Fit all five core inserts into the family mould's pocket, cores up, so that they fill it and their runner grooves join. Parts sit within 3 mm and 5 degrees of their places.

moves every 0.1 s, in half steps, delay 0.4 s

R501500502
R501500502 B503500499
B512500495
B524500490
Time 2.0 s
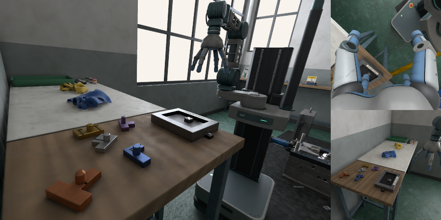C517 R555505454500600500575500434160t500407658i593500658m500593658r407500658e607450509

B536499485
B546499481
B554499479
B560499478
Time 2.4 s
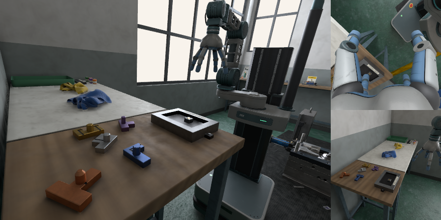C517 R553505453500600500575500433160t500407658i593500658m500593658r407500658e606450508

B563498474
B564498473
B562499477
B559499480
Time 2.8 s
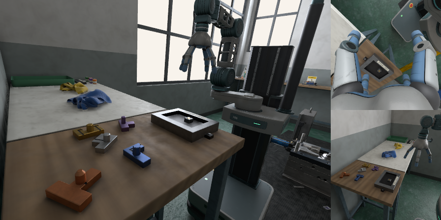C517 R533505441500600500570500429160t500407658i593500658m500593658r407500658e589450492

B553499480
B545499482
B535499487
B524500492
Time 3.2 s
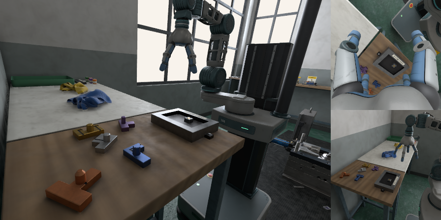C517 R511505430500600500564500423160t500407658i593500658m500593658r407500658e570450477

B512500497
hold
hold
hold
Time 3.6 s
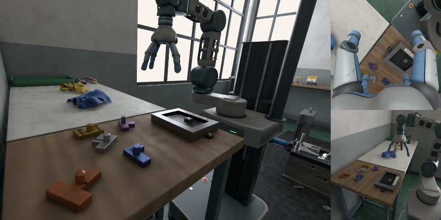C517 R497505425500600500561500421160t500407658i593500658m500593658r407500658e558450469

hold
R504500501
hold
hold
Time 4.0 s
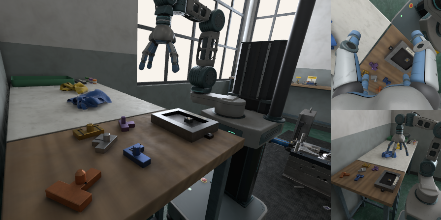C517 R496505424500600500561500421160t500407658i593500658m500593658r407500658e558450468

R500504498500502500500t500502500i498500500m500498500r502500500
R496508491500504500500t500512500i488500500m500488500r512500500
R484520473500510500500
R472534456500518500500t500511500i489500500m500489500r511500500
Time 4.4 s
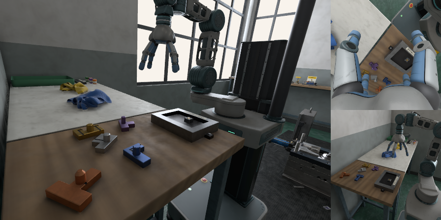C517 R496505424500600500561500421160t500407658i593500658m500593658r407500658e558450468

R460548438500524500500t500511499i490500499m500490499r510500499
R453556426501528502500t500511500i489500500m500489500r511500500
R448560421500532502500t500511500i489500500m500489500r511500500
R448562421500532502500t500512500i489500500m500489500r511500500
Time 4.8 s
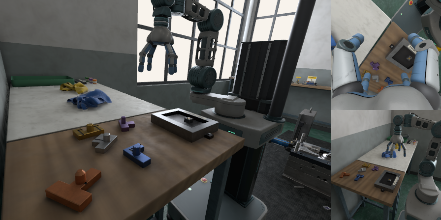C517 R493509419501600500555500416144t500419658i582500658m500582658r418500658e553450465

R448562421500532502500t500511500i489500500m500489500r511500500
R448562421500530502500t500511500i489500500m500489500r511500500
R450560421500530502500t500512500i489500500m500489500r511500500
R454556429500528502500t500512500i489500500m500489500r511500500
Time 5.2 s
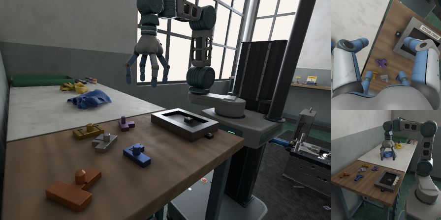C517 R483519405501600500538500407122t500430658i571500658m500571658r429500658e543450455

R464546446500522502500t500512500i488500500m500488500r512500500
R476536465498514501500t500512500i488500500m500488500r512500500
R490522483498508501500t500512500i488500500m500488500r512500500
R497514495t500513500i487500500m500487500r513500500
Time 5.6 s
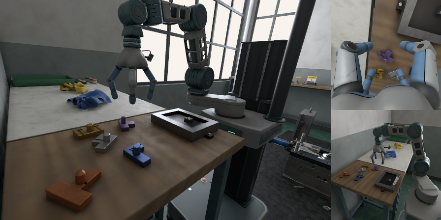C517 R471533387501600501514501401091t500447658i557500658m500557658r443500658e527456435

Rt500513500i487500500m500487500r513500500
Rt500506500i487500500m500487500r513500500
R504500501t500506500i492500500m500492500r508500500
Ri494500500m500494500r506500500
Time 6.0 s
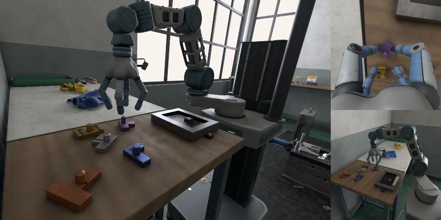C517 R467539381501600500507500400063t500462658i544500658m500544658r456500658e523458430

Rt500505499i494500498m500494498r506500498
Rt500513495i481500492m500481492r519500492
Rt500500499i498500500m500498500r502500500
Rt500497501
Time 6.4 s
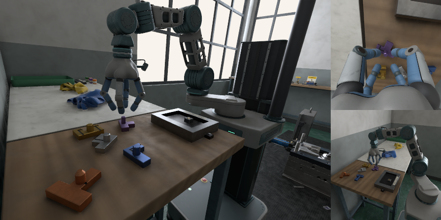C517 R467539381500600500507500400044t500470658i532500658m500532658r468500658e523458431

R503502503
R505502503
hold
hold
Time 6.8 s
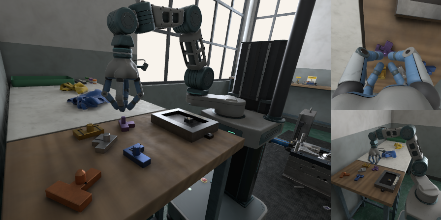C517 R467539381500600500507500400031t500475656i524500656m500524656r476500656e523458430

hold
R504504501
R504510501t500505500i495500500m500495500r505500500
R501524502
R501536502t500505500i495500500m500494500r506500500
R501542502t500505500i494500500m500494500r506500500
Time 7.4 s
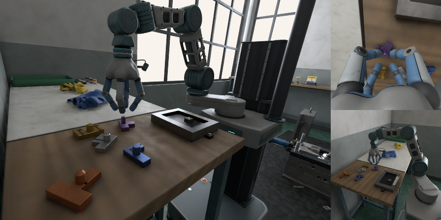C517 R467539382500600500507500400037t500472657i528500658m500528658r472500658e523458431

R504540501t500505500i495500500m500495500r505500500
R503530503t500505500i495500500m500494500r506500500
R503516503t500505500i494500500m500494500r506500500
R503506503t500505500i494500500m500494500r506500500
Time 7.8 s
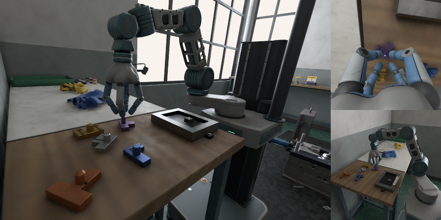C517 R467543382500600500507500400028t500476657i524500658m500524658r476500658e522459430

R504502501t500505500i494500500m500494500r501500500
Rt500505500i494500500m500500499r500500499
Rt500503498i495500498m500494497r507500497
Rt500510495i486500492m500483491r519500491
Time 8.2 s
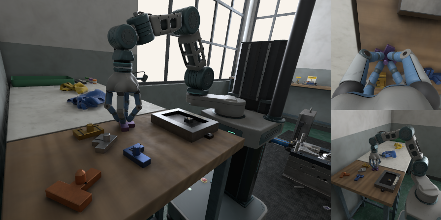C517 R467550382500600500507500400015t500483658i517500658m500517658r483500658e521460429

Rt500513492i481500488m500477487r524500487
Rt500512493m500479488r522500488
Ri482500489
R502496500
R502490500
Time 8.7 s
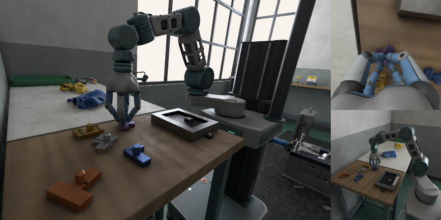C517 R467550382500600500507500400010t500486657i513500658m500515658r484500658e521460429

R504474501t500512493i481500488m499478487r523500487
R503458503t500514492i479500486m499476485r525500485
R503448503t500516491i476500484m499473483r528500483
R502450500i475500484m499472483r529500482
R504466501m499472483
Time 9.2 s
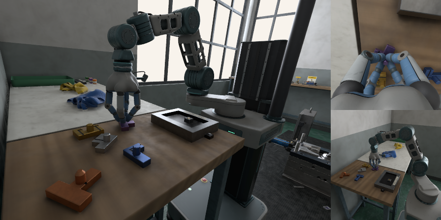C517 R467548381500600500507500400009t500486657i513500657m500515658r484500658e521459430

R504480501m499472483
hold
hold
Rm499473483
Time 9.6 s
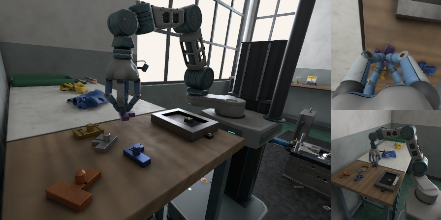C517 R467538381500600500507500400009t500487657i512500657m500515658r484500658e523458431

Rm499473483
Rm499472483
R508494502m499472483
R518490502500498500500m499472483
R541490500500492500500i476501484m498473482r528501482
R566494498500488500500i476501484m498473482r528501482
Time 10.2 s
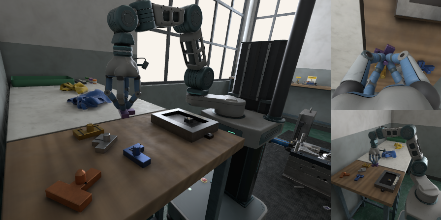C517 R467537382500600500507500400009t500487657i512500657m500514658r484500658e523457431

R592498496500486500500i476501484m498472482r528501482
R608498496500482500500i476501484m498473483
R616498496500480500500i476501484m498473483
R616498496500480500500i476501484m498473483
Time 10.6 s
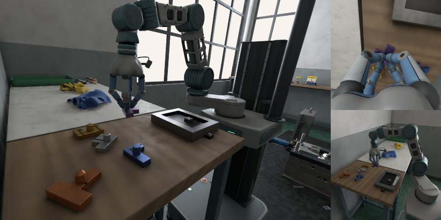C517 R475536381500600500512500401009t500487657i512500657m500514658r484500658e528455433

R616498496500480498500i476501484m498473482r528501482
R614498496500482498500i476501484m498473482r528501482
R604498497500484498500i476501484m498473482r528501482
R587500497500486498500t499516491i476501484m498473482r528501482
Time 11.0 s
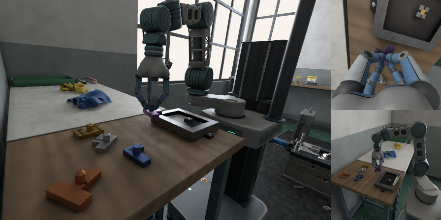C517 R497536380499600500525500403009t500487657i512500657m500514658r484500658e539451441

R561502497500490498500t499516491i476501484m498473482r528501482
R535506499500494498500t499516491i476501484m498473482r528501482
R516512500t499516491i476501484m498473482r528501482
R506516500t499516491i476501484m497473482r528501482
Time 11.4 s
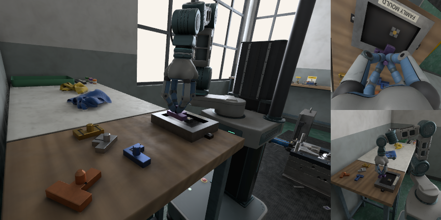C517 R518536380499600500536500407009t500487657i512500657m500514658r484500658e545450447

R504512501t499516491i476501484m497473482r528501482
R501506502t499516491i476501484m497473482r528501482
Rt499516491i476501484m497473482r528501482
R504500501t499516491i476501484m497473482r528501482
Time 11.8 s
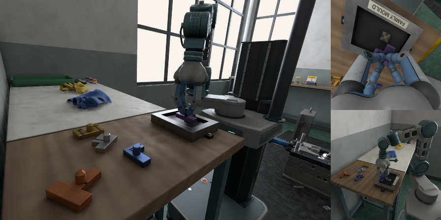C517 R522539379500600500539500408009t500487657i512500657m500514658r484500658e545450447

R504500501t499516491i476501484m497473482r528501482
Rt499516491i476501484m497473482r528501482
Rt499516491i476501484m497473482r528501482
Rt499516491i476501484m497473482r528501482
R502498500500498502500t499516491i476501484m497472482r528501482
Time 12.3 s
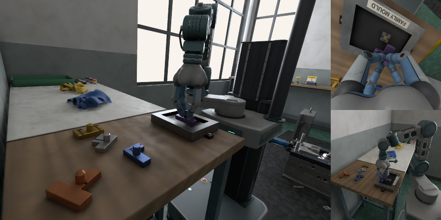C517 R522540379500600500539500408009t500487657i512500657m500514658r484500658e545450446

R502500499t499516491i476501484m497472482r528501482
R504504501t499516491i476501484m497472482r528501482
R504510501t499516491i476501484m497472482r528501482
R503512503t499516491i476501484m497472482r529501482
R504514501t499516491i476501484m497472482r529501482
R504516501t499515491i476501484m497472482r529501482
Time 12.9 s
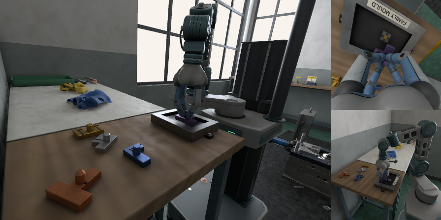C517 R522540379500600500539500408009t500487657i512500657m500514658r484500658e545450446

R503516503t499515491i477501485m497472482r529501482
R502512499t499515491i476501485m496472482r529501482
R502506499t499515491i476501485m496472482r529501482
R502502499t499515491i477501485m496472482r529501482
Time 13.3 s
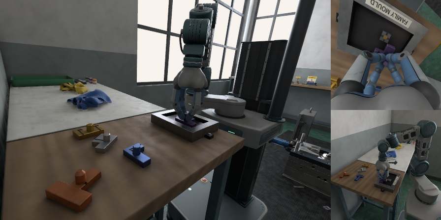C517 R522543379500600500539500408009t500487657i512500657m500514658r484500658e545450445

Rt499515491i477501485m496472482r529501482
Rt499515491i477501485m496472482r529501482
Rt499515492i477501485m496472482r529501482
Rt499515492i477501485m496472482r529501482
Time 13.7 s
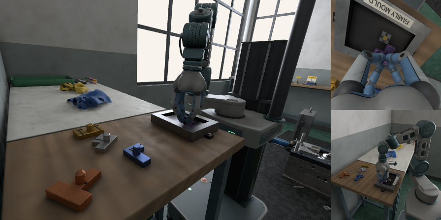C517 R522545379500600500539500408009t500486657i512500657m500514658r484500658e545450444

R504504499t499512494i482501489m497479487r522501487
Rt500504498i494500497m499492496r508500496
Rt500499500i501500500m500501500r499500500
R502504499t500497500i503500500m500503500r497500500
Rt500495500i505500500m500505500r495500500
Rt500490499i511500499m500511499r491500499
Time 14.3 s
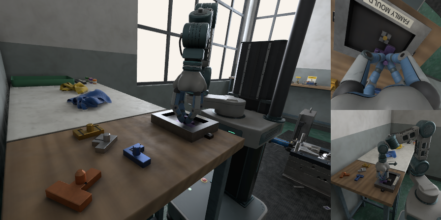C517 R522545379500600500539500408010t500486657i513500657m500514658r484500658e545450444

Rt500490500i511500500m500509500r493500500
Rt500495500i507500500m500505500
Rt500495501i506500501m500505500r495500500
hold
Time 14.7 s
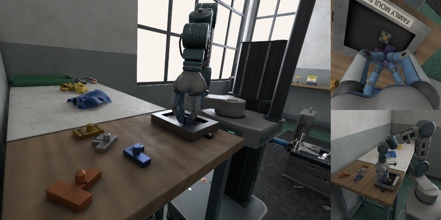C517 R522545378500600500539500408017t500482657i517500657m500518658r481500658e545450444

R504500501i503500500
Rt500499500
R504498501
R503486503
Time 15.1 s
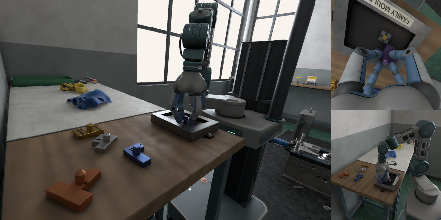C517 R522545378500600500539500408036t500472657i527500658m500527657r473500658e544450444

R501472502
R494464499500502500500
R484466492500506500500
R460480480500512500500
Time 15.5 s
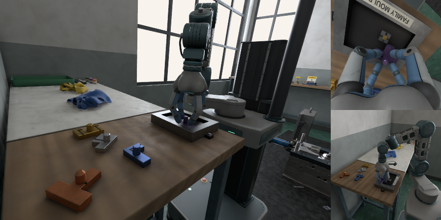C517 R522544378500600500539500408038t500471657i528500657m500528657r471500658e545450444

R438492468500518500500e465514433
R418500457500522500500e450522419
R406502454500526500500
R401504450500528502500
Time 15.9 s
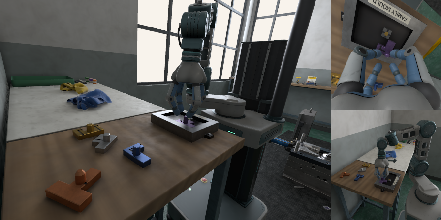C517 R518537376500600500535500406038t500471657i528500657m500528657r471500658e544450443

R402504448500528502500
R402502448500528502500
R401502450500528502500
R403504451500528502500
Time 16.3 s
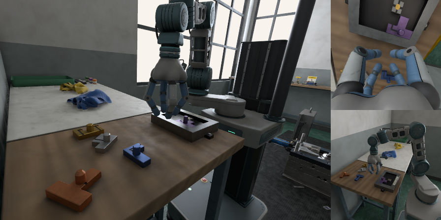C517 R499537366501600501518500402038t500471657i528500657m500528657r471500658e535454430

R409504452500528502500
R423506460499522504500
R444510469499516504500
R469508484498510501500
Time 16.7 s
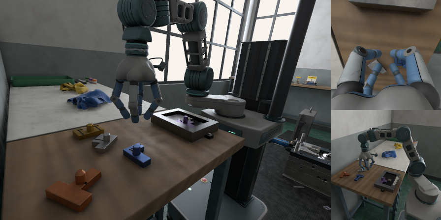C517 R478537355501600501498501400038t500471657i528500657m500528657r471500658e523461414

R487508493
R498506500500502502500
hold
hold
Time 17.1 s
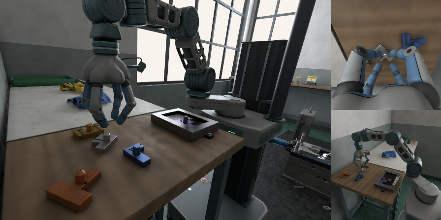C517 R464538348501600501486501401038t500471657i528500657m500528657r471500658e515468404

hold
R505504503
R506510501t500505500i495500500m500495500r506500500
R506524501
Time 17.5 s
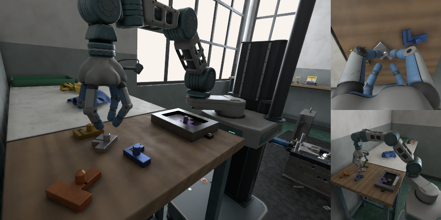C517 R464539348500600501485501401038t500471657i528500657m500528657r471500658e515468404

R503536503t500505500
R503542503t500505500i495500500m500495500r506500500
R503540503t500505500i495500500m500495500r506500500
R504530501t500505500i495500500m500495500r506500500
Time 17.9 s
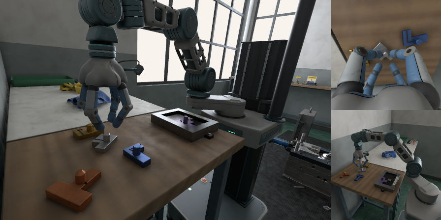C517 R464541348500600500485501401032t500475657i526500657m500525657r475500658e515468404

R503516503t500505500i495500500m500495500r506500500
R503508503t500505500i495500500m500495500r506500500
Rt500501500i495500500m500495500r501500499
Rt500501499i499500499m500499499r503500498
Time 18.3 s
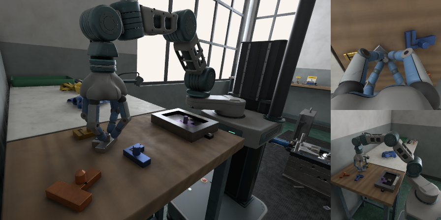C517 R464549348500600501485501401021t500480657i520500657m500520657r481500658e514470403

Rt500508496i489500494m500489494r513500493
Rt500514492i481500488m500481488r523500487
Ri482500490m500482490r521500489
Rt500512494
R506498501
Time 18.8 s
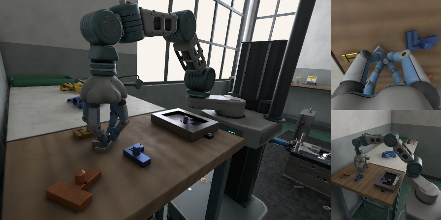C517 R464550348500600500485500401016t500482658i517500658m500517658r482500658e514470403

R506494501
R504488501
R501472502t500513493i480500489m500480489r522500487
R503458503t500515492i478500487m500478487r525500485
R505448503t500517491i476500485m500475485r527500483e489512485
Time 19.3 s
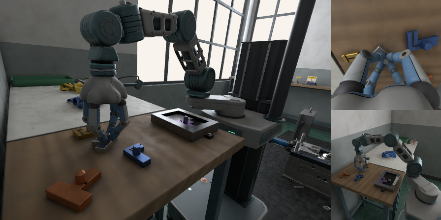C517 R464550348500600500485501401013t500484657i516500657m500516657r484500657e514470403

R503450503
R503466503
R503482503
R504492501
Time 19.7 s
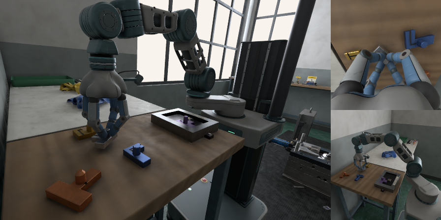C517 R464544348500600500485500401013t500484657i516500657m500516657r484500657e515468404

R503496503
hold
hold
hold
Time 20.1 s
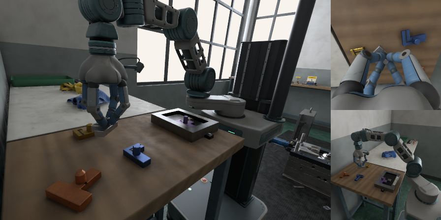C517 R464538348500600500485500401012t500484657i516500656m500516657r485500657e515468404

R509492506500502500500
R518484509500504500500
R538472520500510502500
R561468530501514502500
R582476541502520500500
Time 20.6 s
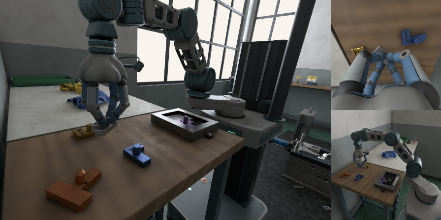C517 R464538348500600500485500401012t500484657i516500656m500516657r485500657e515468404

R597490547502526500500
R605496551502528500500
R607496552502528499500
R607498550502528499500
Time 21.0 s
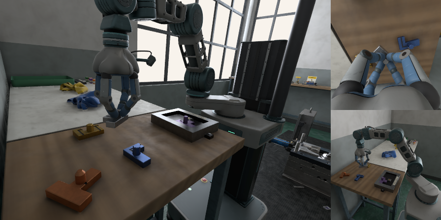C517 R473532352499600501477500403012t500484657i516500656m500516657r485500657e520463409

R607498552502528499500
R607498552502526499500
R607498552502526499500
R605498549502528500500
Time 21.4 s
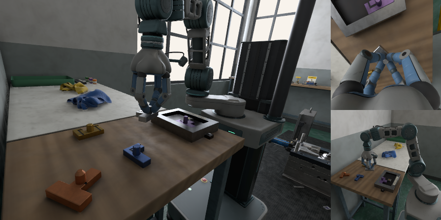C517 R497532364499600502455501411012t500484657i516500656m500516657r485500657e536453427

R606496547502528500500
R596496543502524499500
R579498537502520499500
R555502526502514499500
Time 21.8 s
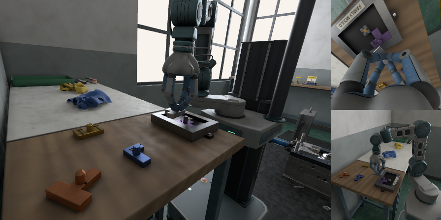C517 R518532374499600502438501421012t500484657i516500656m500516657r485500657e544450442

R533508515
R517518506500502498500
R508526502
R504528501
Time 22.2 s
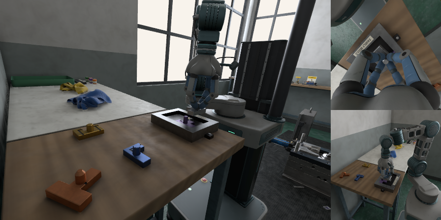C517 R534532382499600503427501431012t500484657i516500656m500516657r485500657e546450452

R502524500
R504514501
R504504501
R504500501i476499486m499476485r527499483
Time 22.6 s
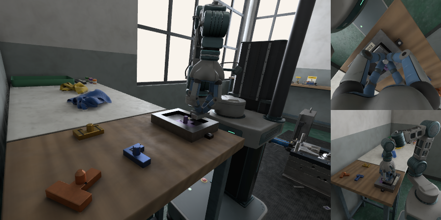C517 R536537383499600503427502432012t500484657i516500656m500516657r485500657e546450452

Ri476499486m499476485r527499483
Ri476499486m499476485r527499483
Ri476499486m499476485r527499483
Ri476499486m499476485r527499483
Ri476499486m499476485r527499483
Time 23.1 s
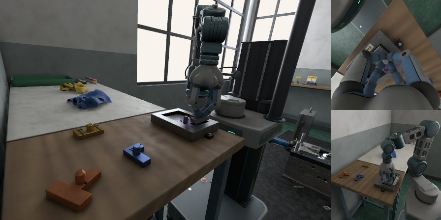C517 R536540383500600503427502432012t500484657i516500657m500516657r485500657e546450450

Ri476499486m499476485r527499483
R506500501i476499486m499476485r527499483
R506504501i476499486m499476485r527499483
R504508501i476499486m498476485r527499483
R503512503i476499486m498476485r527499483
R503514503i476499486m498476485r527499483
R503516503i476499485m498476485r527499483
R504514501i476499485m498476485r527499483
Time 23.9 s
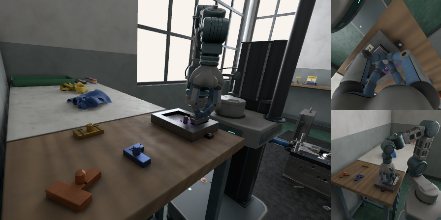C517 R536540383500600503427502432012t500484657i516500657m500516657r485500657e546450450

R504510501i476499485m498476485r527499483
R504506501i476499485m498476485r527499483
Ri476499485m498476485r527499483
Ri476499486m498476485r527499483
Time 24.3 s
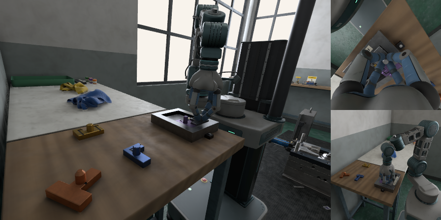C517 R536544383500600504427502432012t500484657i516500657m500516657r485500657e546450449

Ri476499486m498476485r527499483
Ri476499486m498476485r527499483
Ri476499486m498476485r527499483
R503502503t500512494i482499490m499481490r521499488
Rt500504498i494500497m499493497r507500497
Rt500499500i501500500m500501500r499500500
R504502501t500497500i503500500m500503500r497500500
Rt500495500i505500500m500505500r495500500
Rt500493500i508500500m500508500r492500499
Ri506500500m500506500
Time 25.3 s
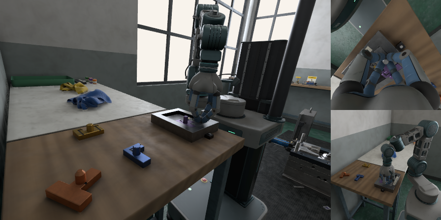C517 R536545383500600503427502432014t500483657i517500657m500517657r484500658e546450448

hold
Rt500495500i505500500m500505500r495500500
hold
R503498503
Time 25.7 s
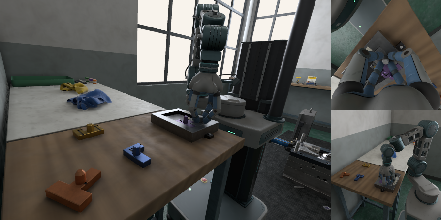C517 R536545383500600504427502432028t500477657i523500657m500523657r477500657e546450448

hold
R504498501
R502486500
R502472500
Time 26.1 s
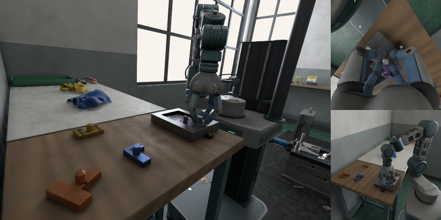C517 R536545383500600504427502432037t500472657i528500657m500528657r472500657e546450448

R499466498500502500500
R490468489500506500500
R472480470500512500500
R454492453500518502500
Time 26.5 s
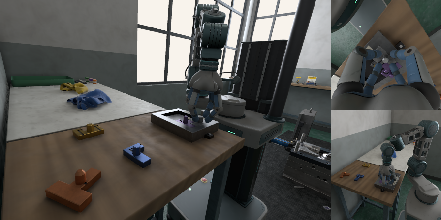C517 R536542383500600503427502432038t500472657i528500657m500528657r472500657e546450450

R438500437500526502500
R428502426500530502500e468512399
R423502423498530501500
R422504425498530501500
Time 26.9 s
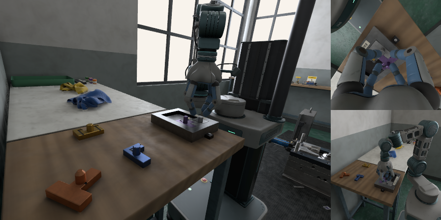C517 R530537377500600503421502438038t500472657i528500657m500528657r472500657e545450445

R421502420497532503500
R422502418497532503500
R423502423496532501500
R425504423496530501500
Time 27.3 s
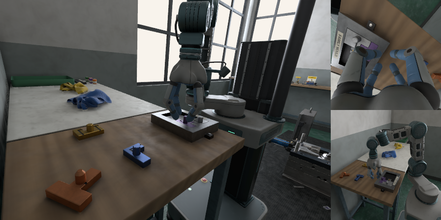C517 R514537361501600503410502457038t500472657i528500657m500528657r472500657e539452427

R431506431497526503500
R442508442497524503500
R464508462498516501500
R483508479498508501500
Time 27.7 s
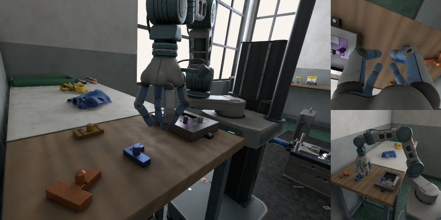C517 R497537344501600501402502478038t500472657i528500657m500528657r472500657e531458409

R496506493
R500504498
hold
hold
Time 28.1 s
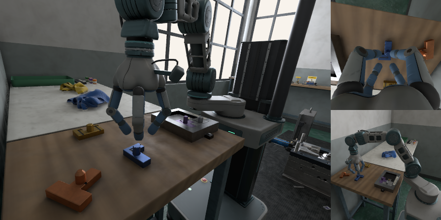C517 R488538335501600501400501490038t500472657i528500657m500528657r472500657e526463399

hold
hold
R503506503
R503512503500502500500t500504500i496500500m500496500r505500500
R503524503
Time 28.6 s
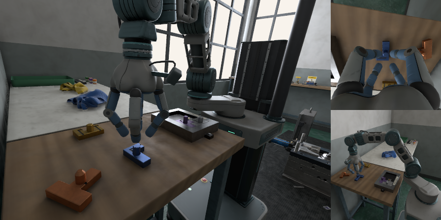C517 R487539334500600500400500491038t500472657i528500657m500528657r472500657e526463398

R503536503t500504500m500496500
R503542503t500504500i496500500m500496500r505500500
R503540503t500504500i496500500m500496500r505500500e480528481
R503530503t500504500m500496500r505500500
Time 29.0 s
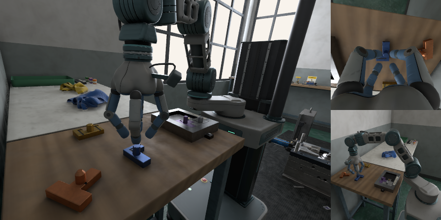C517 R487540334500600500400500491035t500473657i527500657m500527657r473500657e526463398

R503516503t500504500i496500500m500496500r505500500
R504506501t500504500i496500500m500496500r505500500
Rt500504500m500496500r505500500
Rt500504500i496500500m500501500r500500499
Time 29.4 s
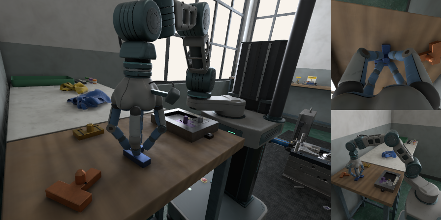C517 R487549334501600500400501491024t500479657i522500657m500522657r480500657e524466398

Rt500504500i496500500m500501500r499500499
Rt500499500i496500500
Rt500505497i493500496m500490496r512500495
R501502502t500509495i487500492m500482492r520500491
Rt500512494i483500490m500480490r522500490
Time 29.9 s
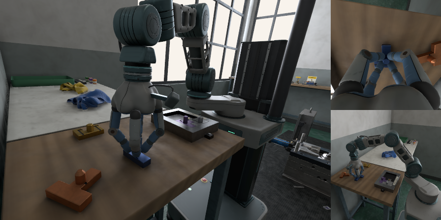C517 R487550334501600500400501491017t500484658i518500657m500520658r482500658e524466398

R501496502r520500490
R503490503
R503474503
R504458501t500511494i482500490m500480489r521500488
R504450501t500513493i480500488m500477487r524500486
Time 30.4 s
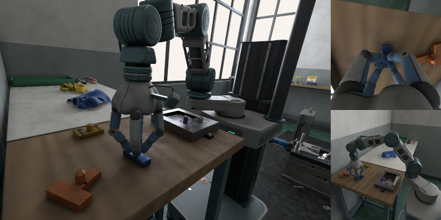C517 R487550334501600500400501491014t500485656i516500656m500518657r484500657e524466398

R501450502t500514492i478500486m500475485r526500484
R503464503t500515492i477500486m500474485r528500483
R504480501
R503494503m501474484
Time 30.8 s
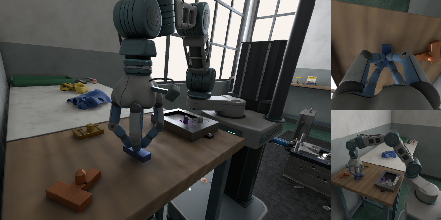C517 R487545334501600500400501491014t500486656i516500656m500518657r484500658e525465398

hold
hold
hold
R506492508500504500500
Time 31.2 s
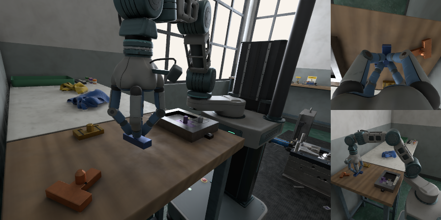C517 R487538334501600500400501491013t500486656i515500656m500518657r484500657e526463399

R508484517500510500500
R517474539502524500500
R526468562502540500500
R534474585500556498500
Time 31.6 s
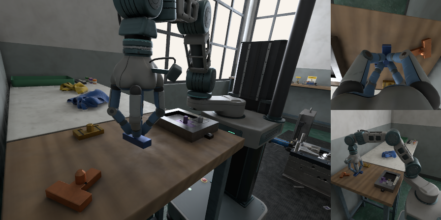C517 R487537335501600500400501492013t500486656i515500656m500518657r484500657e526463399

R539486601500566498500
R543496606503570497500t500514492i478500487m501473484r528500482
R545498608503572497500
R543498608503572497500m501473484
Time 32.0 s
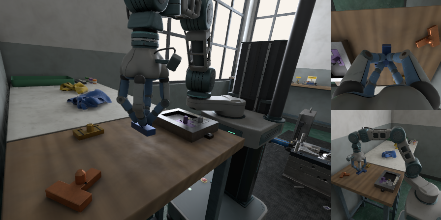C517 R492532346501600500402501519013t500486656i515500656m500518657r484500657e530457410

R543498608505572497500m501473484e523490574
R543498608505572497500m501473484
R542498610505572497500m501473484
R543498608505572497500m501473484r529500481
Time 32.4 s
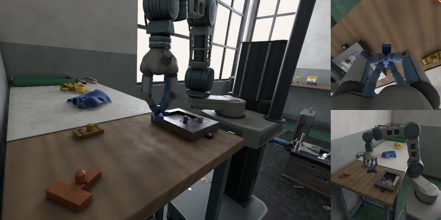C517 R500532368503600500425502566013t500486656i515500656m500518657r484500657e538451431

R542498601505570497500m502473484
R536498587505558497500m502473483
R527500567505544497500m502473483
R517506539504526499500i479500487m502473483
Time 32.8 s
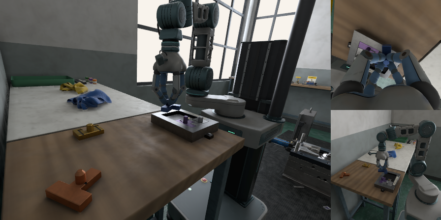C517 R508532391504600501468501595013t500486656i515500656m500518657r484500657e548450451

R510514519502512499500m502473484
R506524508m502473484
R503530503m502473484
R504528501500500500500t501513493i479500488m502473484
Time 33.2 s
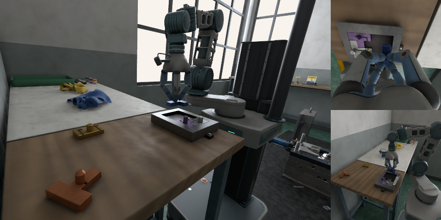C517 R513532404506600501500499600013t500486656i515500656m500518657r484500657e555451461

R504520501m502473484
R502510500m502473484
Rm502473484
Rm502473484
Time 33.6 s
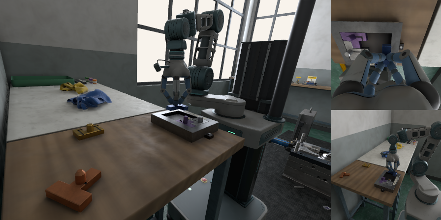C517 R514538406507600501503498600013t500486656i515500656m500518657r484500657e555451461

Rt501513493m502473484
Rt501513493m502473484
Rt501513493m502473483r530500480
Rt501513493m503473483
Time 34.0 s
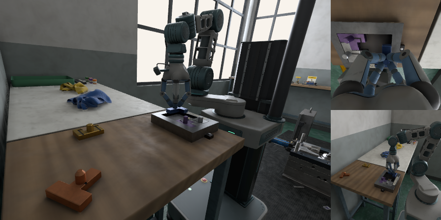C517 R514540406506600501503499600013t500486656i515500656m500518657r484500657e555451461

R504500501t501513493m503473483
Rt501513493m503473483
R504502501t501513493m503473483
R504504501t501513493m503473483
R504508501t501513493m503473483
R504512501t501513493m503473483
R502514500t501513493m503473483
R501514502t501513493i480500488m503473483
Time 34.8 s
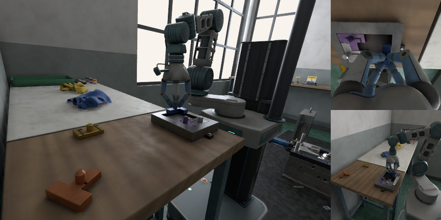C517 R514540406506600501503499600013t500486656i515500656m500518657r484500657e555451461

R503512505t501513493m503473483
R505510505t501513493m503473483
R505506505t501513493m503473483r530500479
Rt501513493m503473483
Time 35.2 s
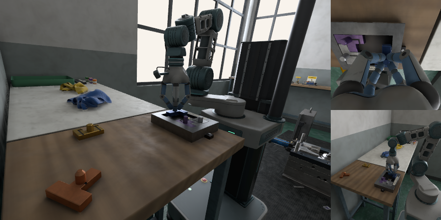C517 R514543406506600501503498600013t500486656i515500656m500518657r484500657e554451460

Rt501513493m503473483
R503500503t501513493m503473483
Rt501513493m503473483
Rt501513493m503473483
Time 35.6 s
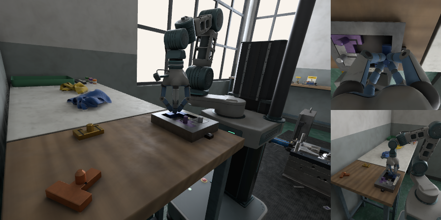C517 R514545406506600501503499600013t500486656i515500656m500518657r484500657e554451460

R503502503t501510495i484500492m503479488r523500486
Rt500503499i495500498m501493497r508500496
Rt500499500i501500500m500501500r499500500
Rt500497500i503500500m500503500r497500500
Rt500495500i505500500m500505500r495500500
Rt500492500i508500500m500507500r493500500
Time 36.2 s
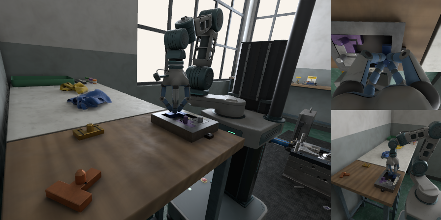C517 R514545406506600501503499600014t500485657i516500657m500518657r483500657e554451460

Rt500492500i508500500m500504500r494500500
Rt500495501i504500501
Rt500494501i505500501m500504500r495500500
hold
R504496501m500503500
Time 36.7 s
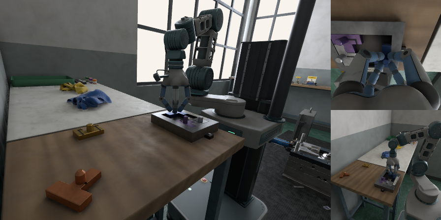C517 R514545406507600501503498600026t500479657i522500657m500524657r478500658e554451460

R504484501
R502472500
R497466497
R488468491500502500500
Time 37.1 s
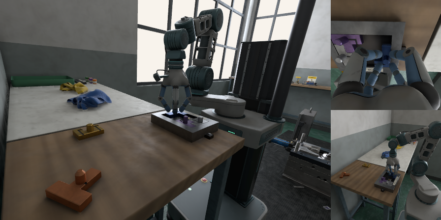C517 R514545406507600501503498600037t500472658i527500658m500528657r473500658e554451460

R467480477500504500500
R445492463501506502500
R426500450501506502500
R413502443499506504500e414500406
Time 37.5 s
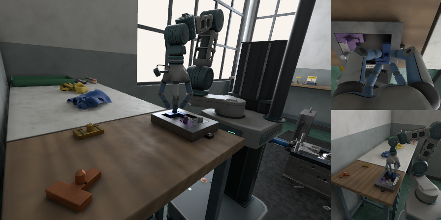C517 R513540406506600501503499600038t500471658i528500658m500528657r472500658e555451461

R408502440499508504500e410508407
R408502440499508504500
R408502438499508504500
R407502437499508506500
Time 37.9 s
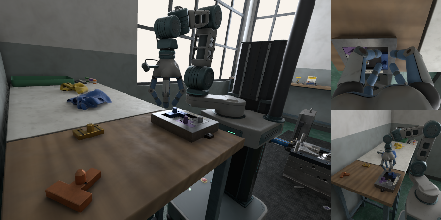C517 R502537399506600501506498600038t500471658i528500658m500528657r472500658e548450451

R406502439499508506500
R408502440499508506500
R408502440499508506500
R410502440499508504500
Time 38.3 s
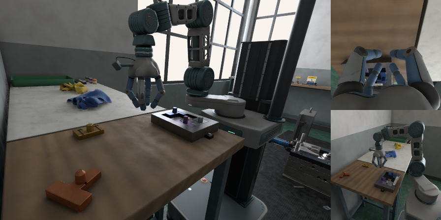C517 R483537386505600501512498599038t500471658i528500658m500528657r472500658e533452435

R419506445499506504500
R433508454499506504500
R458508471
R477508484499502504500
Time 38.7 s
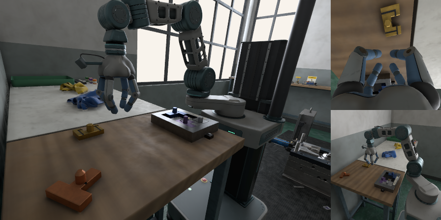C517 R460537371502600500518499598038t500471658i528500658m500528657r472500658e515461415

R493506494
hold
hold
hold
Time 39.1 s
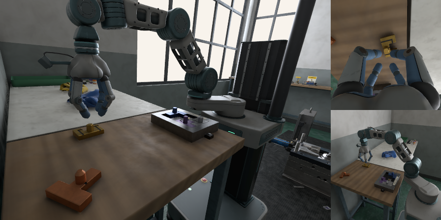C517 R447538362502600500522499598038t500471658i528500658m500528657r472500658e507469406

hold
R503506503
R503512503t500506500i494500500m500495500r505500500
R503526503
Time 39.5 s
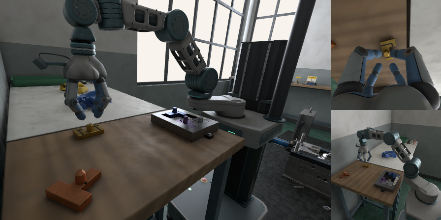C517 R446539362500600500522500598038t500471658i528500658m500528657r472500658e507469406

R503536503r505500500e478530488
R503542503t500506500i494500500m500495500r506500500
R503542505t500506500i494500500m500495500r506500500
R506530501t500506500i494500500m500495500r506500500
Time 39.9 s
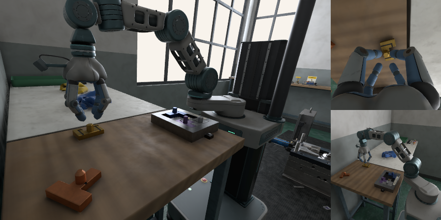C517 R446541362500600500522500598031t500475658i525500658m500525657r475500658e507470406

R506516501t500506500i494500500m500495500r506500500
Rt500506500i494500500m500495500r506500500
Rt500501500i499500500m500500499r506500500
Rt500507496i489500494m500490495r510500495
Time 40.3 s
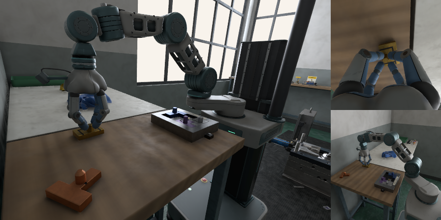C517 R446549362501600500522500598021t500481658i519500658m500521657r480500658e506471407

Rt500514491i479500487m500480488r519500488
Rt500519489i472500482m500472484r526500482
Rt500513493i480500489m500480490r519500489
Ri481500489m500482490r518500489
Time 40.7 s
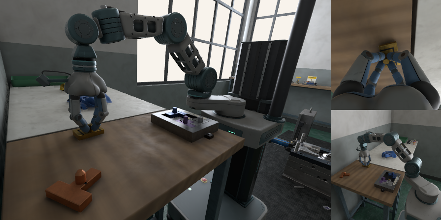C517 R446549362500600500522500598017t500484658i517500659m500519658r484500659e506472407

hold
R503498503
R503490503
R503474503t500513493i480500489m500480490r519500489
R506458501t500515492i477500486m500478488r522500487
R506450501t500517491i475500484m500475486r524500485
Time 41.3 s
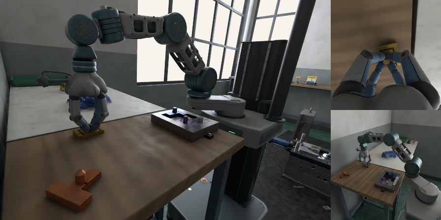C517 R446550362500600500522500598014t500485657i515500657m500518657r485500657e506472407

R506448501t500518490i473500483m500474484r525500484
R505462503
R505480503
hold
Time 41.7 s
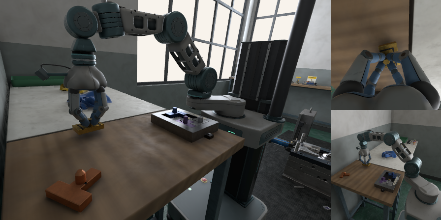C517 R446543362500600500522500598014t500485657i515500657m500518657r485500657e507470407

hold
hold
R509490504500496500500
R515482508500488500500
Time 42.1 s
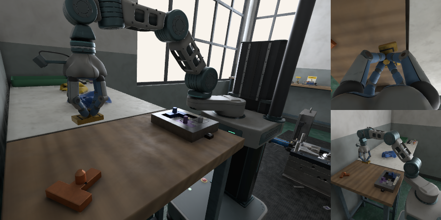C517 R446538362501600500522500598014t500485657i515500657m500518657r485500657e507469407

R531474514500470502500
R548470522500450502500
R564476531500432500500e523484531
R576488536500418498500e528482538
R581496537500412498500
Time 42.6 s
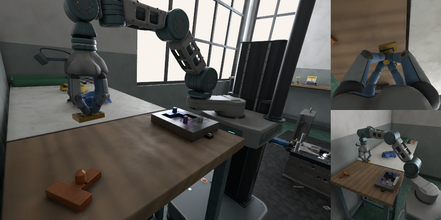C517 R448535363500600500511500599014t500485657i515500657m500518657r485500657e509467409

R584496536500410500500
R584498536500408500500
R583498539500408498500
R583498539500410498500
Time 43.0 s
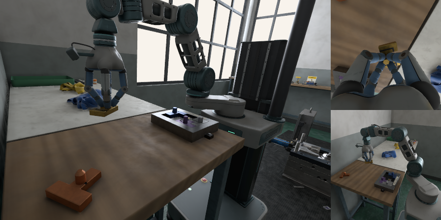C517 R460532369500600500464500593014t500485657i515500657m500518657r485500657e517462417

R581498537500410498500
R581498537500410498500
R581498537500410498500
R584496536500410498500
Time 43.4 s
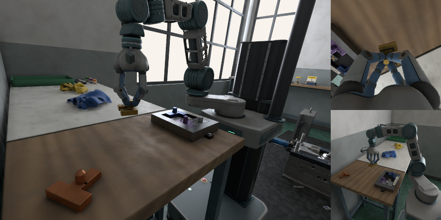C517 R479532377500600500410500544014t500485657i515500657m500518657r485500657e531454432

R584496536500408498500
R581498537500408498500
R581498537500410498500
R580498535500412498500
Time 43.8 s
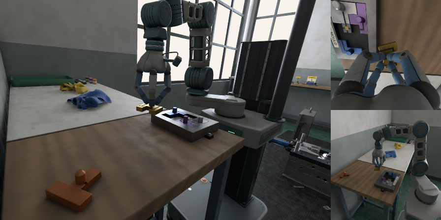C517 R494532384500600500401500488014t500485657i515500657m500518657r485500657e539451441

R576498534500416500500
R563498528500432500500
R548500520500450498500
R528508511502470499500
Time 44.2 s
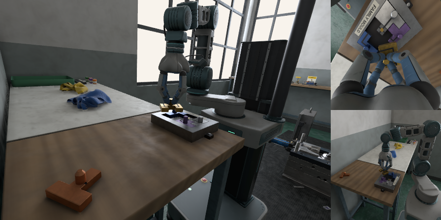C517 R513532392500600500435500424014t500485657i515500657m500518657r485500657e549450457

R515516506502486499500
R506524501
R504528501
R504524501
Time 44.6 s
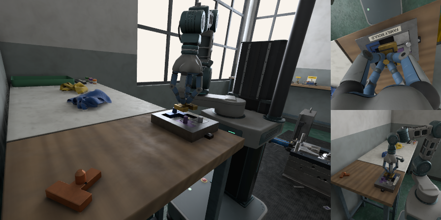C517 R522533397500600500469500405014t500485657i515500657m500518657r485500657e551451464

R503516503
hold
hold
hold
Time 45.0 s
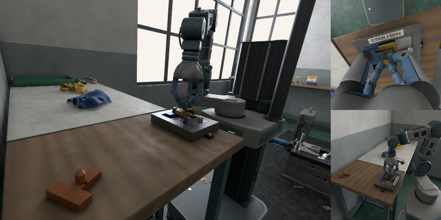C517 R523538397500600501471501404014t500485657i515500657m500518657r485500657e551450463

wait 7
R504502501t500517491m501474485r525501484
R504504501m501474485r525501484
R504508501i473501482m501474484r525501484
R503512503t500517490i473501482m501474484r525501484
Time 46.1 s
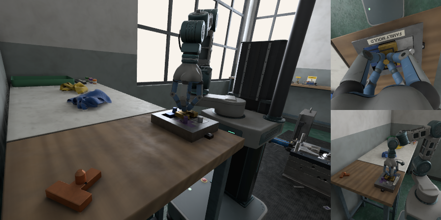C517 R523539397500600501471501404014t500485657i515500657m500518657r485500657e551450462

R503514503i473501482m501474484r525501484
R504516501i473501483m501475485r525501484
R504516499i473501483m501475485r525501484
R504510501i473501483m501474485r525501484
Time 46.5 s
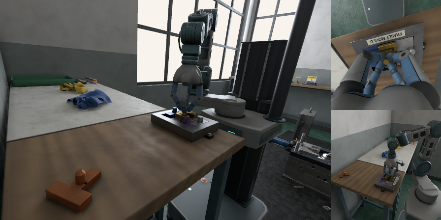C517 R523541397500600501471501404014t500485657i515500657m500518657r485500657e550450462

R504506501498500501500i473501483m501474485r525501484
Ri473501483m501474485r525501484
Ri473501483m501475485r525501484
Ri473501483m501475485r525501484
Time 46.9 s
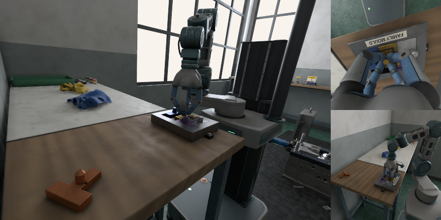C517 R523544397500600501471501404014t500485657i515500657m500518657r485500657e550450460

Ri473501483m501475485r525501484
Ri473501483m501475485r525501484
R504502501t500513494i479501488m501480490r520501489
Rt500504498i493500497m500493497r507500497
Rt500499500i501500500m500501500r499500500
Rt500497500i503500500m500503500r497500500
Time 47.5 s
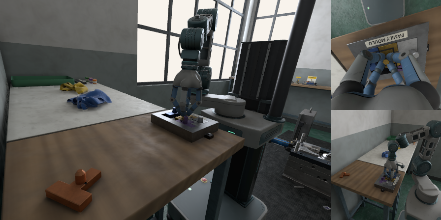C517 R523545397500600500470500404014t500485657i515500657m500518657r485500657e550450461

Rt500495500i505500500m500505500r495500500
Rt500492499i509500499m500508499r492500499
Rt500493500i507500500m500506500
Rt500496500m500502500r496500500
Rt500495500i505500500m500503500r494500500
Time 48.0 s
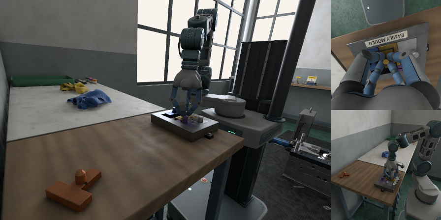C517 R523545397500600500471500404019t500482658i517500658m500520657r482500658e550450461

R504500501m500503500
R504496501t500497500
R504484501
R502472500
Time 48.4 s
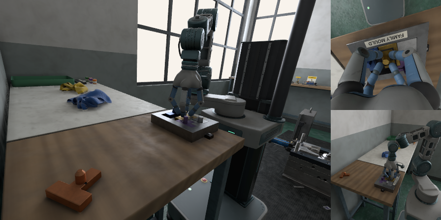C517 R523545397500600500471500404032t500475657i525500657m500526657r476500657e550450461

R499466496
R493468486
R480480464
R465494444
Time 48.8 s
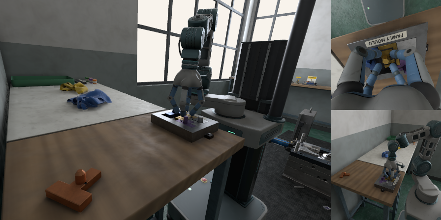C517 R523543397500600500471500404038t500472657i528500657m500529657r471500657e551450462

R452500422500502502500
R446502412
R443502407e444516385
R442502405498502501500
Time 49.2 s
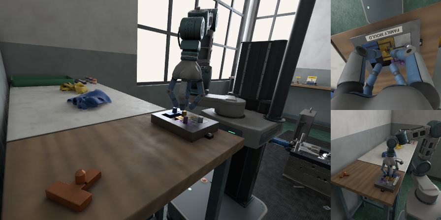C517 R521537393500600500471500404038t500471657i528500657m500529657r471500657e550450459

R441502407
R440502404497502503500
R440502404
R441500407497502503500
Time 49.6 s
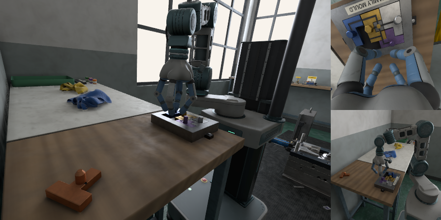C517 R508537373500600500470500405038t500471657i528500657m500529657r471500657e539452435

R441502407
R441502407497502503500
R442502405
R442502405497502503500
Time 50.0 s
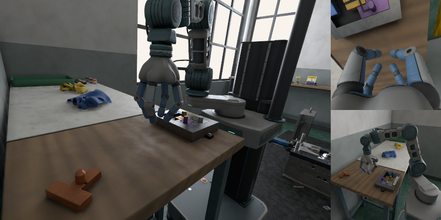C517 R496537355499600500468499405038t500471657i528500657m500529657r471500657e533456420

R442502405
R446504412497500503500
R463506435497500503500
R477506459e496550410
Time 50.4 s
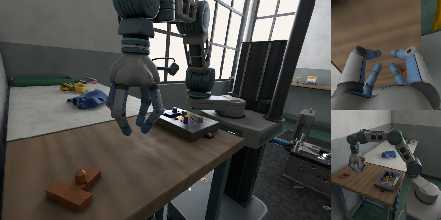C517 R483537335499600499467498405038t500471657i528500657m500529657r471500657e524464400

R486504472e506546419
R492508473e496564427
R499510489500502500500e488570450
R504510507502502500500
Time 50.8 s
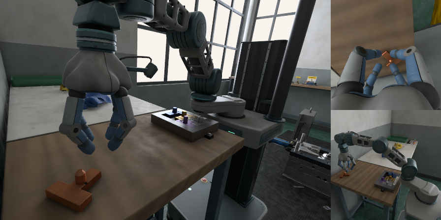C517 R471537317498600498467497406038t500472657i528500657m500529657r471500657e518478379

R512516517505500497500e473582477
R531556539518500486500e472610472
R518526519503500497500e481588479
R500476498487500511500
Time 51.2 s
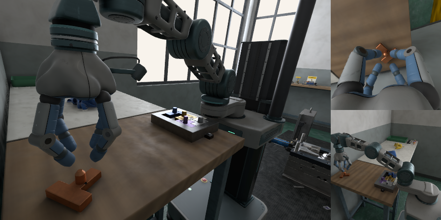C517 R468538310499600498467497406038t500472657i528500657m500529657r471500657e519485366

hold
R510496511
hold
hold
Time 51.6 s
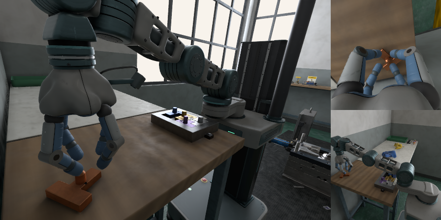C517 R468541310501600501467501406038t500472657i528500657m500529657r471500657e515502362

hold
hold
R511508513
R489468493486502513500e507434514
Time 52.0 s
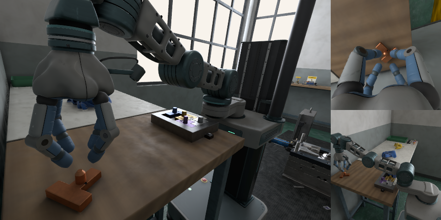C517 R467538310498600498467497406038t500472657i528500657m500529657r471500657e515503362

R480446482479502519500e516392527
R516530518500500498500t500504500i495500500m500496500r504500500e513428522
R535598540516500485500e502484507
R523592524t500504500r504500500e501512494
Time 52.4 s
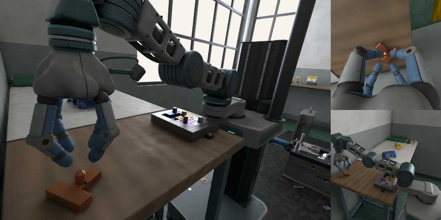C517 R465536308495600495466494406038t500472657i528500657m500529657r471500657e515499363

R512544511t500505500i495500500m500496500r504500500e499522489
R510530509i495500500m500496500r504500500e494528492
R506524508t500505500r504500500e489532493
R506512510t500505500i495500500m500496500r504500500e487534493
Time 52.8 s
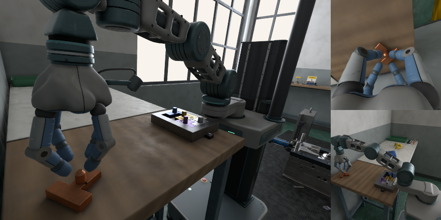C517 R466545310498600498466497406031t500475657i524500657m500526657r474500657e519485366

Rt500505500i495500500m500496500r504500500e487532493
Rt500505500i495500500m500496500r504500500
Rt500505500i495500500m500496500r504500500
Rt500505500i500500499m500501500r504500500
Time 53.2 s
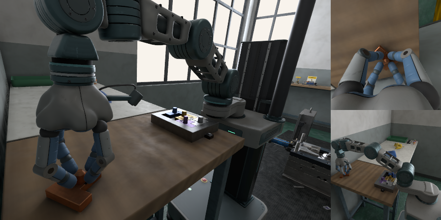C517 R466549310498600498466497406023t500480657i520500657m500522657r478500657e520484366

Rt500501500i501500499r504500500
R508504508t500503498i493500497m500494498r505500498
Rt500509495i483500492m500483492r513500493
R509502506t500513493i478500489m500479490r518500490
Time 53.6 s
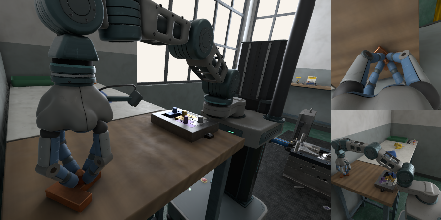C517 R466550310498600498466497406015t500486658i516500658m500520658r483500658e520484366

R508498508m500481490r517500490
R510492509
R512474511t500513493i479500488m500479489r520500488
R514460512t500514491i476500485m500476486r522500486e492530490
R513452514t500516490i474500483m500474484r524500484e492540482
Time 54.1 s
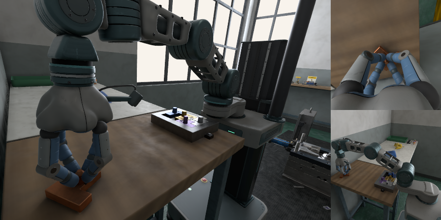C517 R466550310498600498466497406012t500487657i514500657m500518657r484500657e520485366

R515454514e480542491
R515468514i474500484e475530502
R512484519t500515491r524500485e480518505
R513496516
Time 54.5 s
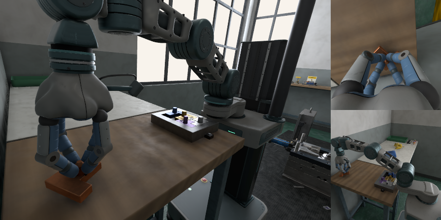C517 R466544310498600498466497406011t500488656i514500657m500518657r485500657e520484366

hold
hold
hold
hold
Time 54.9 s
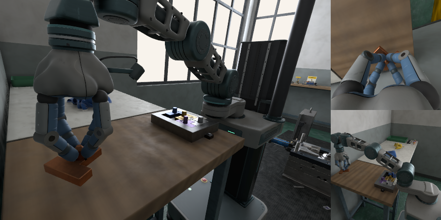C517 R467537311498600498466497406011t500488656i514500657m500518657r485500656e519485367

hold
R515494516
R515486522498502501500
R520480534498504501500e519472507
R528476544498506501500e532458510
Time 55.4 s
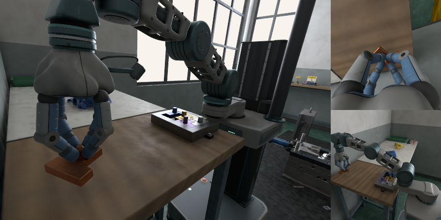C517 R467538311498600498466498406011t500488656i514500657m500518657r485500656e519485366

R536476552498508501500e542460513
R543482573498512501500m501473484e556452524
R551488591498514501500e562446538
R556494605500516502500e560446548
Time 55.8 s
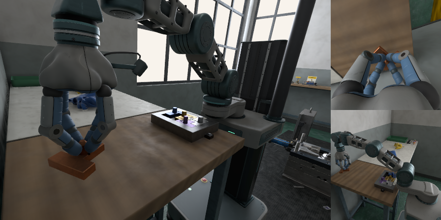C517 R468535315498600498464497407011t500488656i514500657m500518657r485500656e525475370

R556496607500516500500e556456549
R558498603500516500500
R558498603500516500500
R558498605500516500500
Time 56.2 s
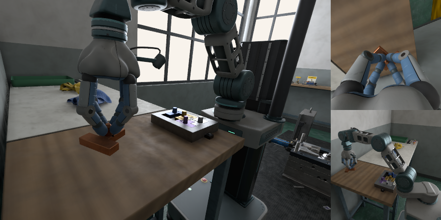C517 R477532329496600496457494410011t500488656i514500657m500518657r485500656e542460380

R556496605500516498500
R557496603500516498500t500514492m501473483
R557498603499516498500
R557498603499516498500
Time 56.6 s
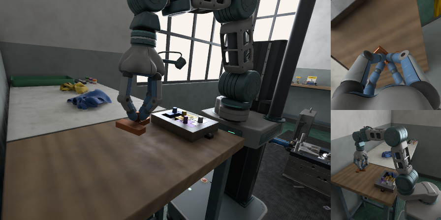C517 R489532351495600495446493416011t500488656i514500657m500518657r485500656e559452392

R555496602500518500500
R553496602500516500500
R552496598500516498500
R542498581500512498500
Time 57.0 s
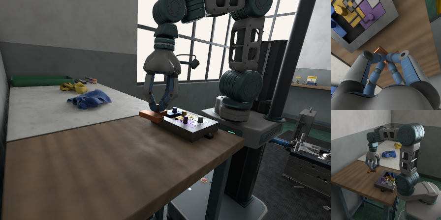C517 R501532372495600494437492423011t500488656i514500657m500518657r485500656e575450401

R530500559500508498500m501473483
R518506535500506498500m501473483
R510514519m501473483
R504524509m501472483
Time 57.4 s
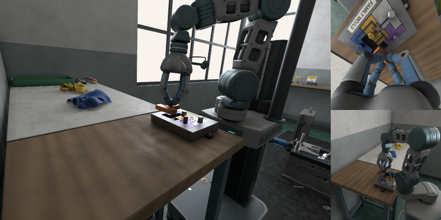C517 R510532389494600494429492430011t500488656i514500657m500518657r485500656e587451402

R503528505m501472482
R503524503m501472482
R503516503m501472482
Rm501472482
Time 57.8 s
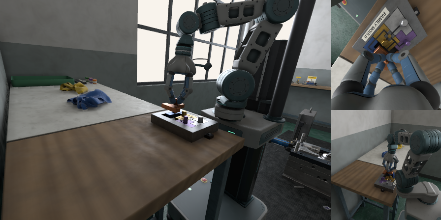C517 R514535397495600494426492433011t500488656i514500657m500518657r485500656e591453400

Rm502472482
R503498503m502472482
Rm502472482
Rm502472482
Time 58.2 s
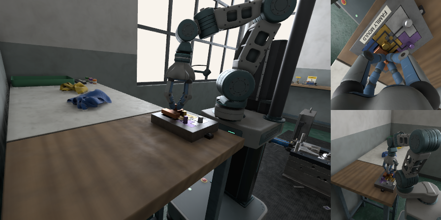C517 R514539397495600494426493433011t500488656i514500657m500518657r485500656e589453400

Rm502472482
Rm502472482
Rm502472482
Rm502472482
Rm502472482
R503498505m502472482r524499484
Rm502472482r524499484
Ri475499485m502472482
Ri475499485m502472482
Ri475499485m502472482
R503496505i475499485m502472482
R502498507i475499485m502472482r524499485
R502502507i475499485m502472482r524499485
R503506505t501513493i475499485m502472482r524499485
R503510503t501513493i475499485m502472482
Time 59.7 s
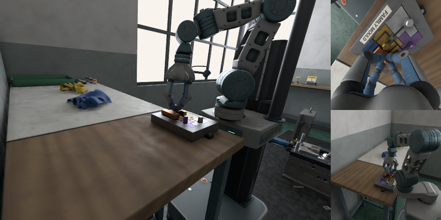C517 R514540398495600494426493433011t500488656i514500657m500518657r485500656e589453400

R501512502t501513493i475499485m502472482r524499485e469488500
R503514503i475499485m502472482r524499485e468486498
R501514504i474499484m502472482r524499485
R501512502m502472482r524499485
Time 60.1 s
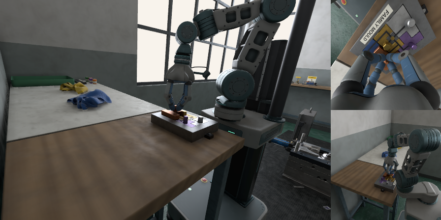C517 R514541398495600494426493433011t500488656i514500657m500518657r485500656e588452400

R501506502t501514493m502472482r524499485
R503502503t501514493i475499485m502472482r524499485
R503500505t501514492i475499484m502472481r524499484
Rt501514492i475499484m502472481r524499484
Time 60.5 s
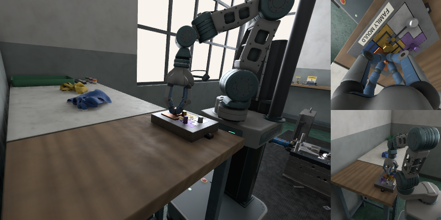C517 R514544398495600494426493433011t500488656i514500657m500518657r485500656e587451400

Rt501514492i475499484m503472481r524499484
Rt501513492i475499484m503472481r524499484
Rt501513493i476499486m502473483r523499486
R501502502t500506497i488499494m501486493r512499494
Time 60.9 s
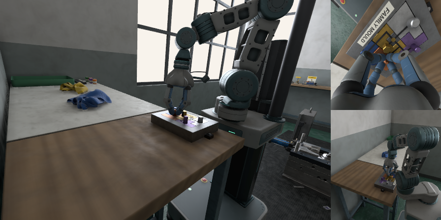C517 R514545398495600494426493433011t500488656i514500657m500518657r485500656e586451400

Rt500500501i501500500m500501500r499500500
Rt500498500i502500500m500503500r498500500
Rt500496500i504500500m500504500r496500500
Rt500489500i509500500m500508500r491500500
Rt500488500i510500499r490500500
R503500503t500492500i507500500m500502500r495500501
Ri503500500
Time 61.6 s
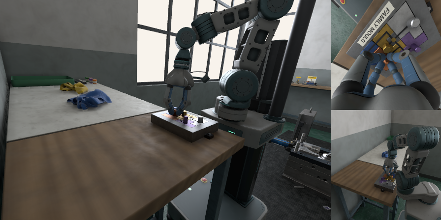C517 R514545398495600494426493433017t500485657i517500658m500521657r482500657e586451400

Rt500497500i504500500m500502500r497500500
Rr497500500
R503500503
hold
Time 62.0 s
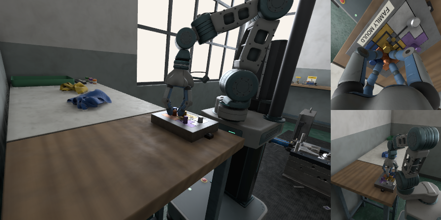C517 R514545398495600494426492433032t500475657i525500657m500525657r475500658e586451400

R503492503
R503480503
R508460500
R519440497502498499500t500498500i501500500m500502500r498500500
R538426489503498497500t500486500i513500500m500513500r486500500
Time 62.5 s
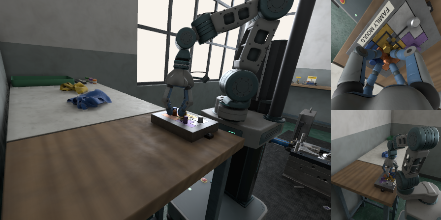C517 R514545398495600494426493433037t500472657i529500657m500528657r472500657e587451400

R559420480506500493500t500475500i525500500m500525500r475500500
R566424477506500493500t500466500i535500500m500535500r465500500
R561434478506500493500t500471500i531500500m500531500r469500500
R543456486
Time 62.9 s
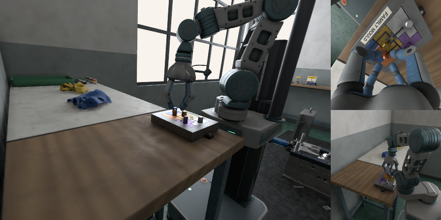C517 R516535397495600496427494432039t500471657i529500657m500529657r471500657e594453399

R522476493
R508490500500500498500
Rt500499500
R503502503
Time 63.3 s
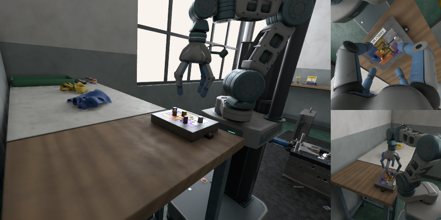C517 R528520393499600500426499432109t500435658i563500658m500563658r437500658e605455402

hold
hold
hold
hold
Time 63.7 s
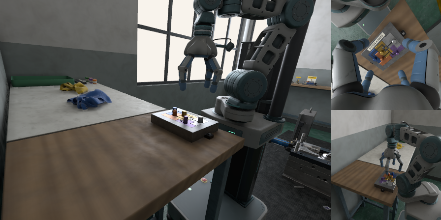C517 R530518392500600500426500433119t500431658i569500658m500569658r431500658e605455402

hold
hold
hold
hold
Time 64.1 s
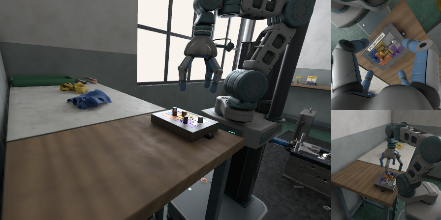C517 R530518392500600500426500433119t500431658i569500658m500569658r431500658e605455402

hold
hold
hold
hold
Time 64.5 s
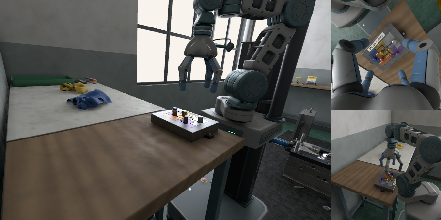C517 R530518392500600500426500433119t500431658i569500658m500569658r431500658e605455402

done
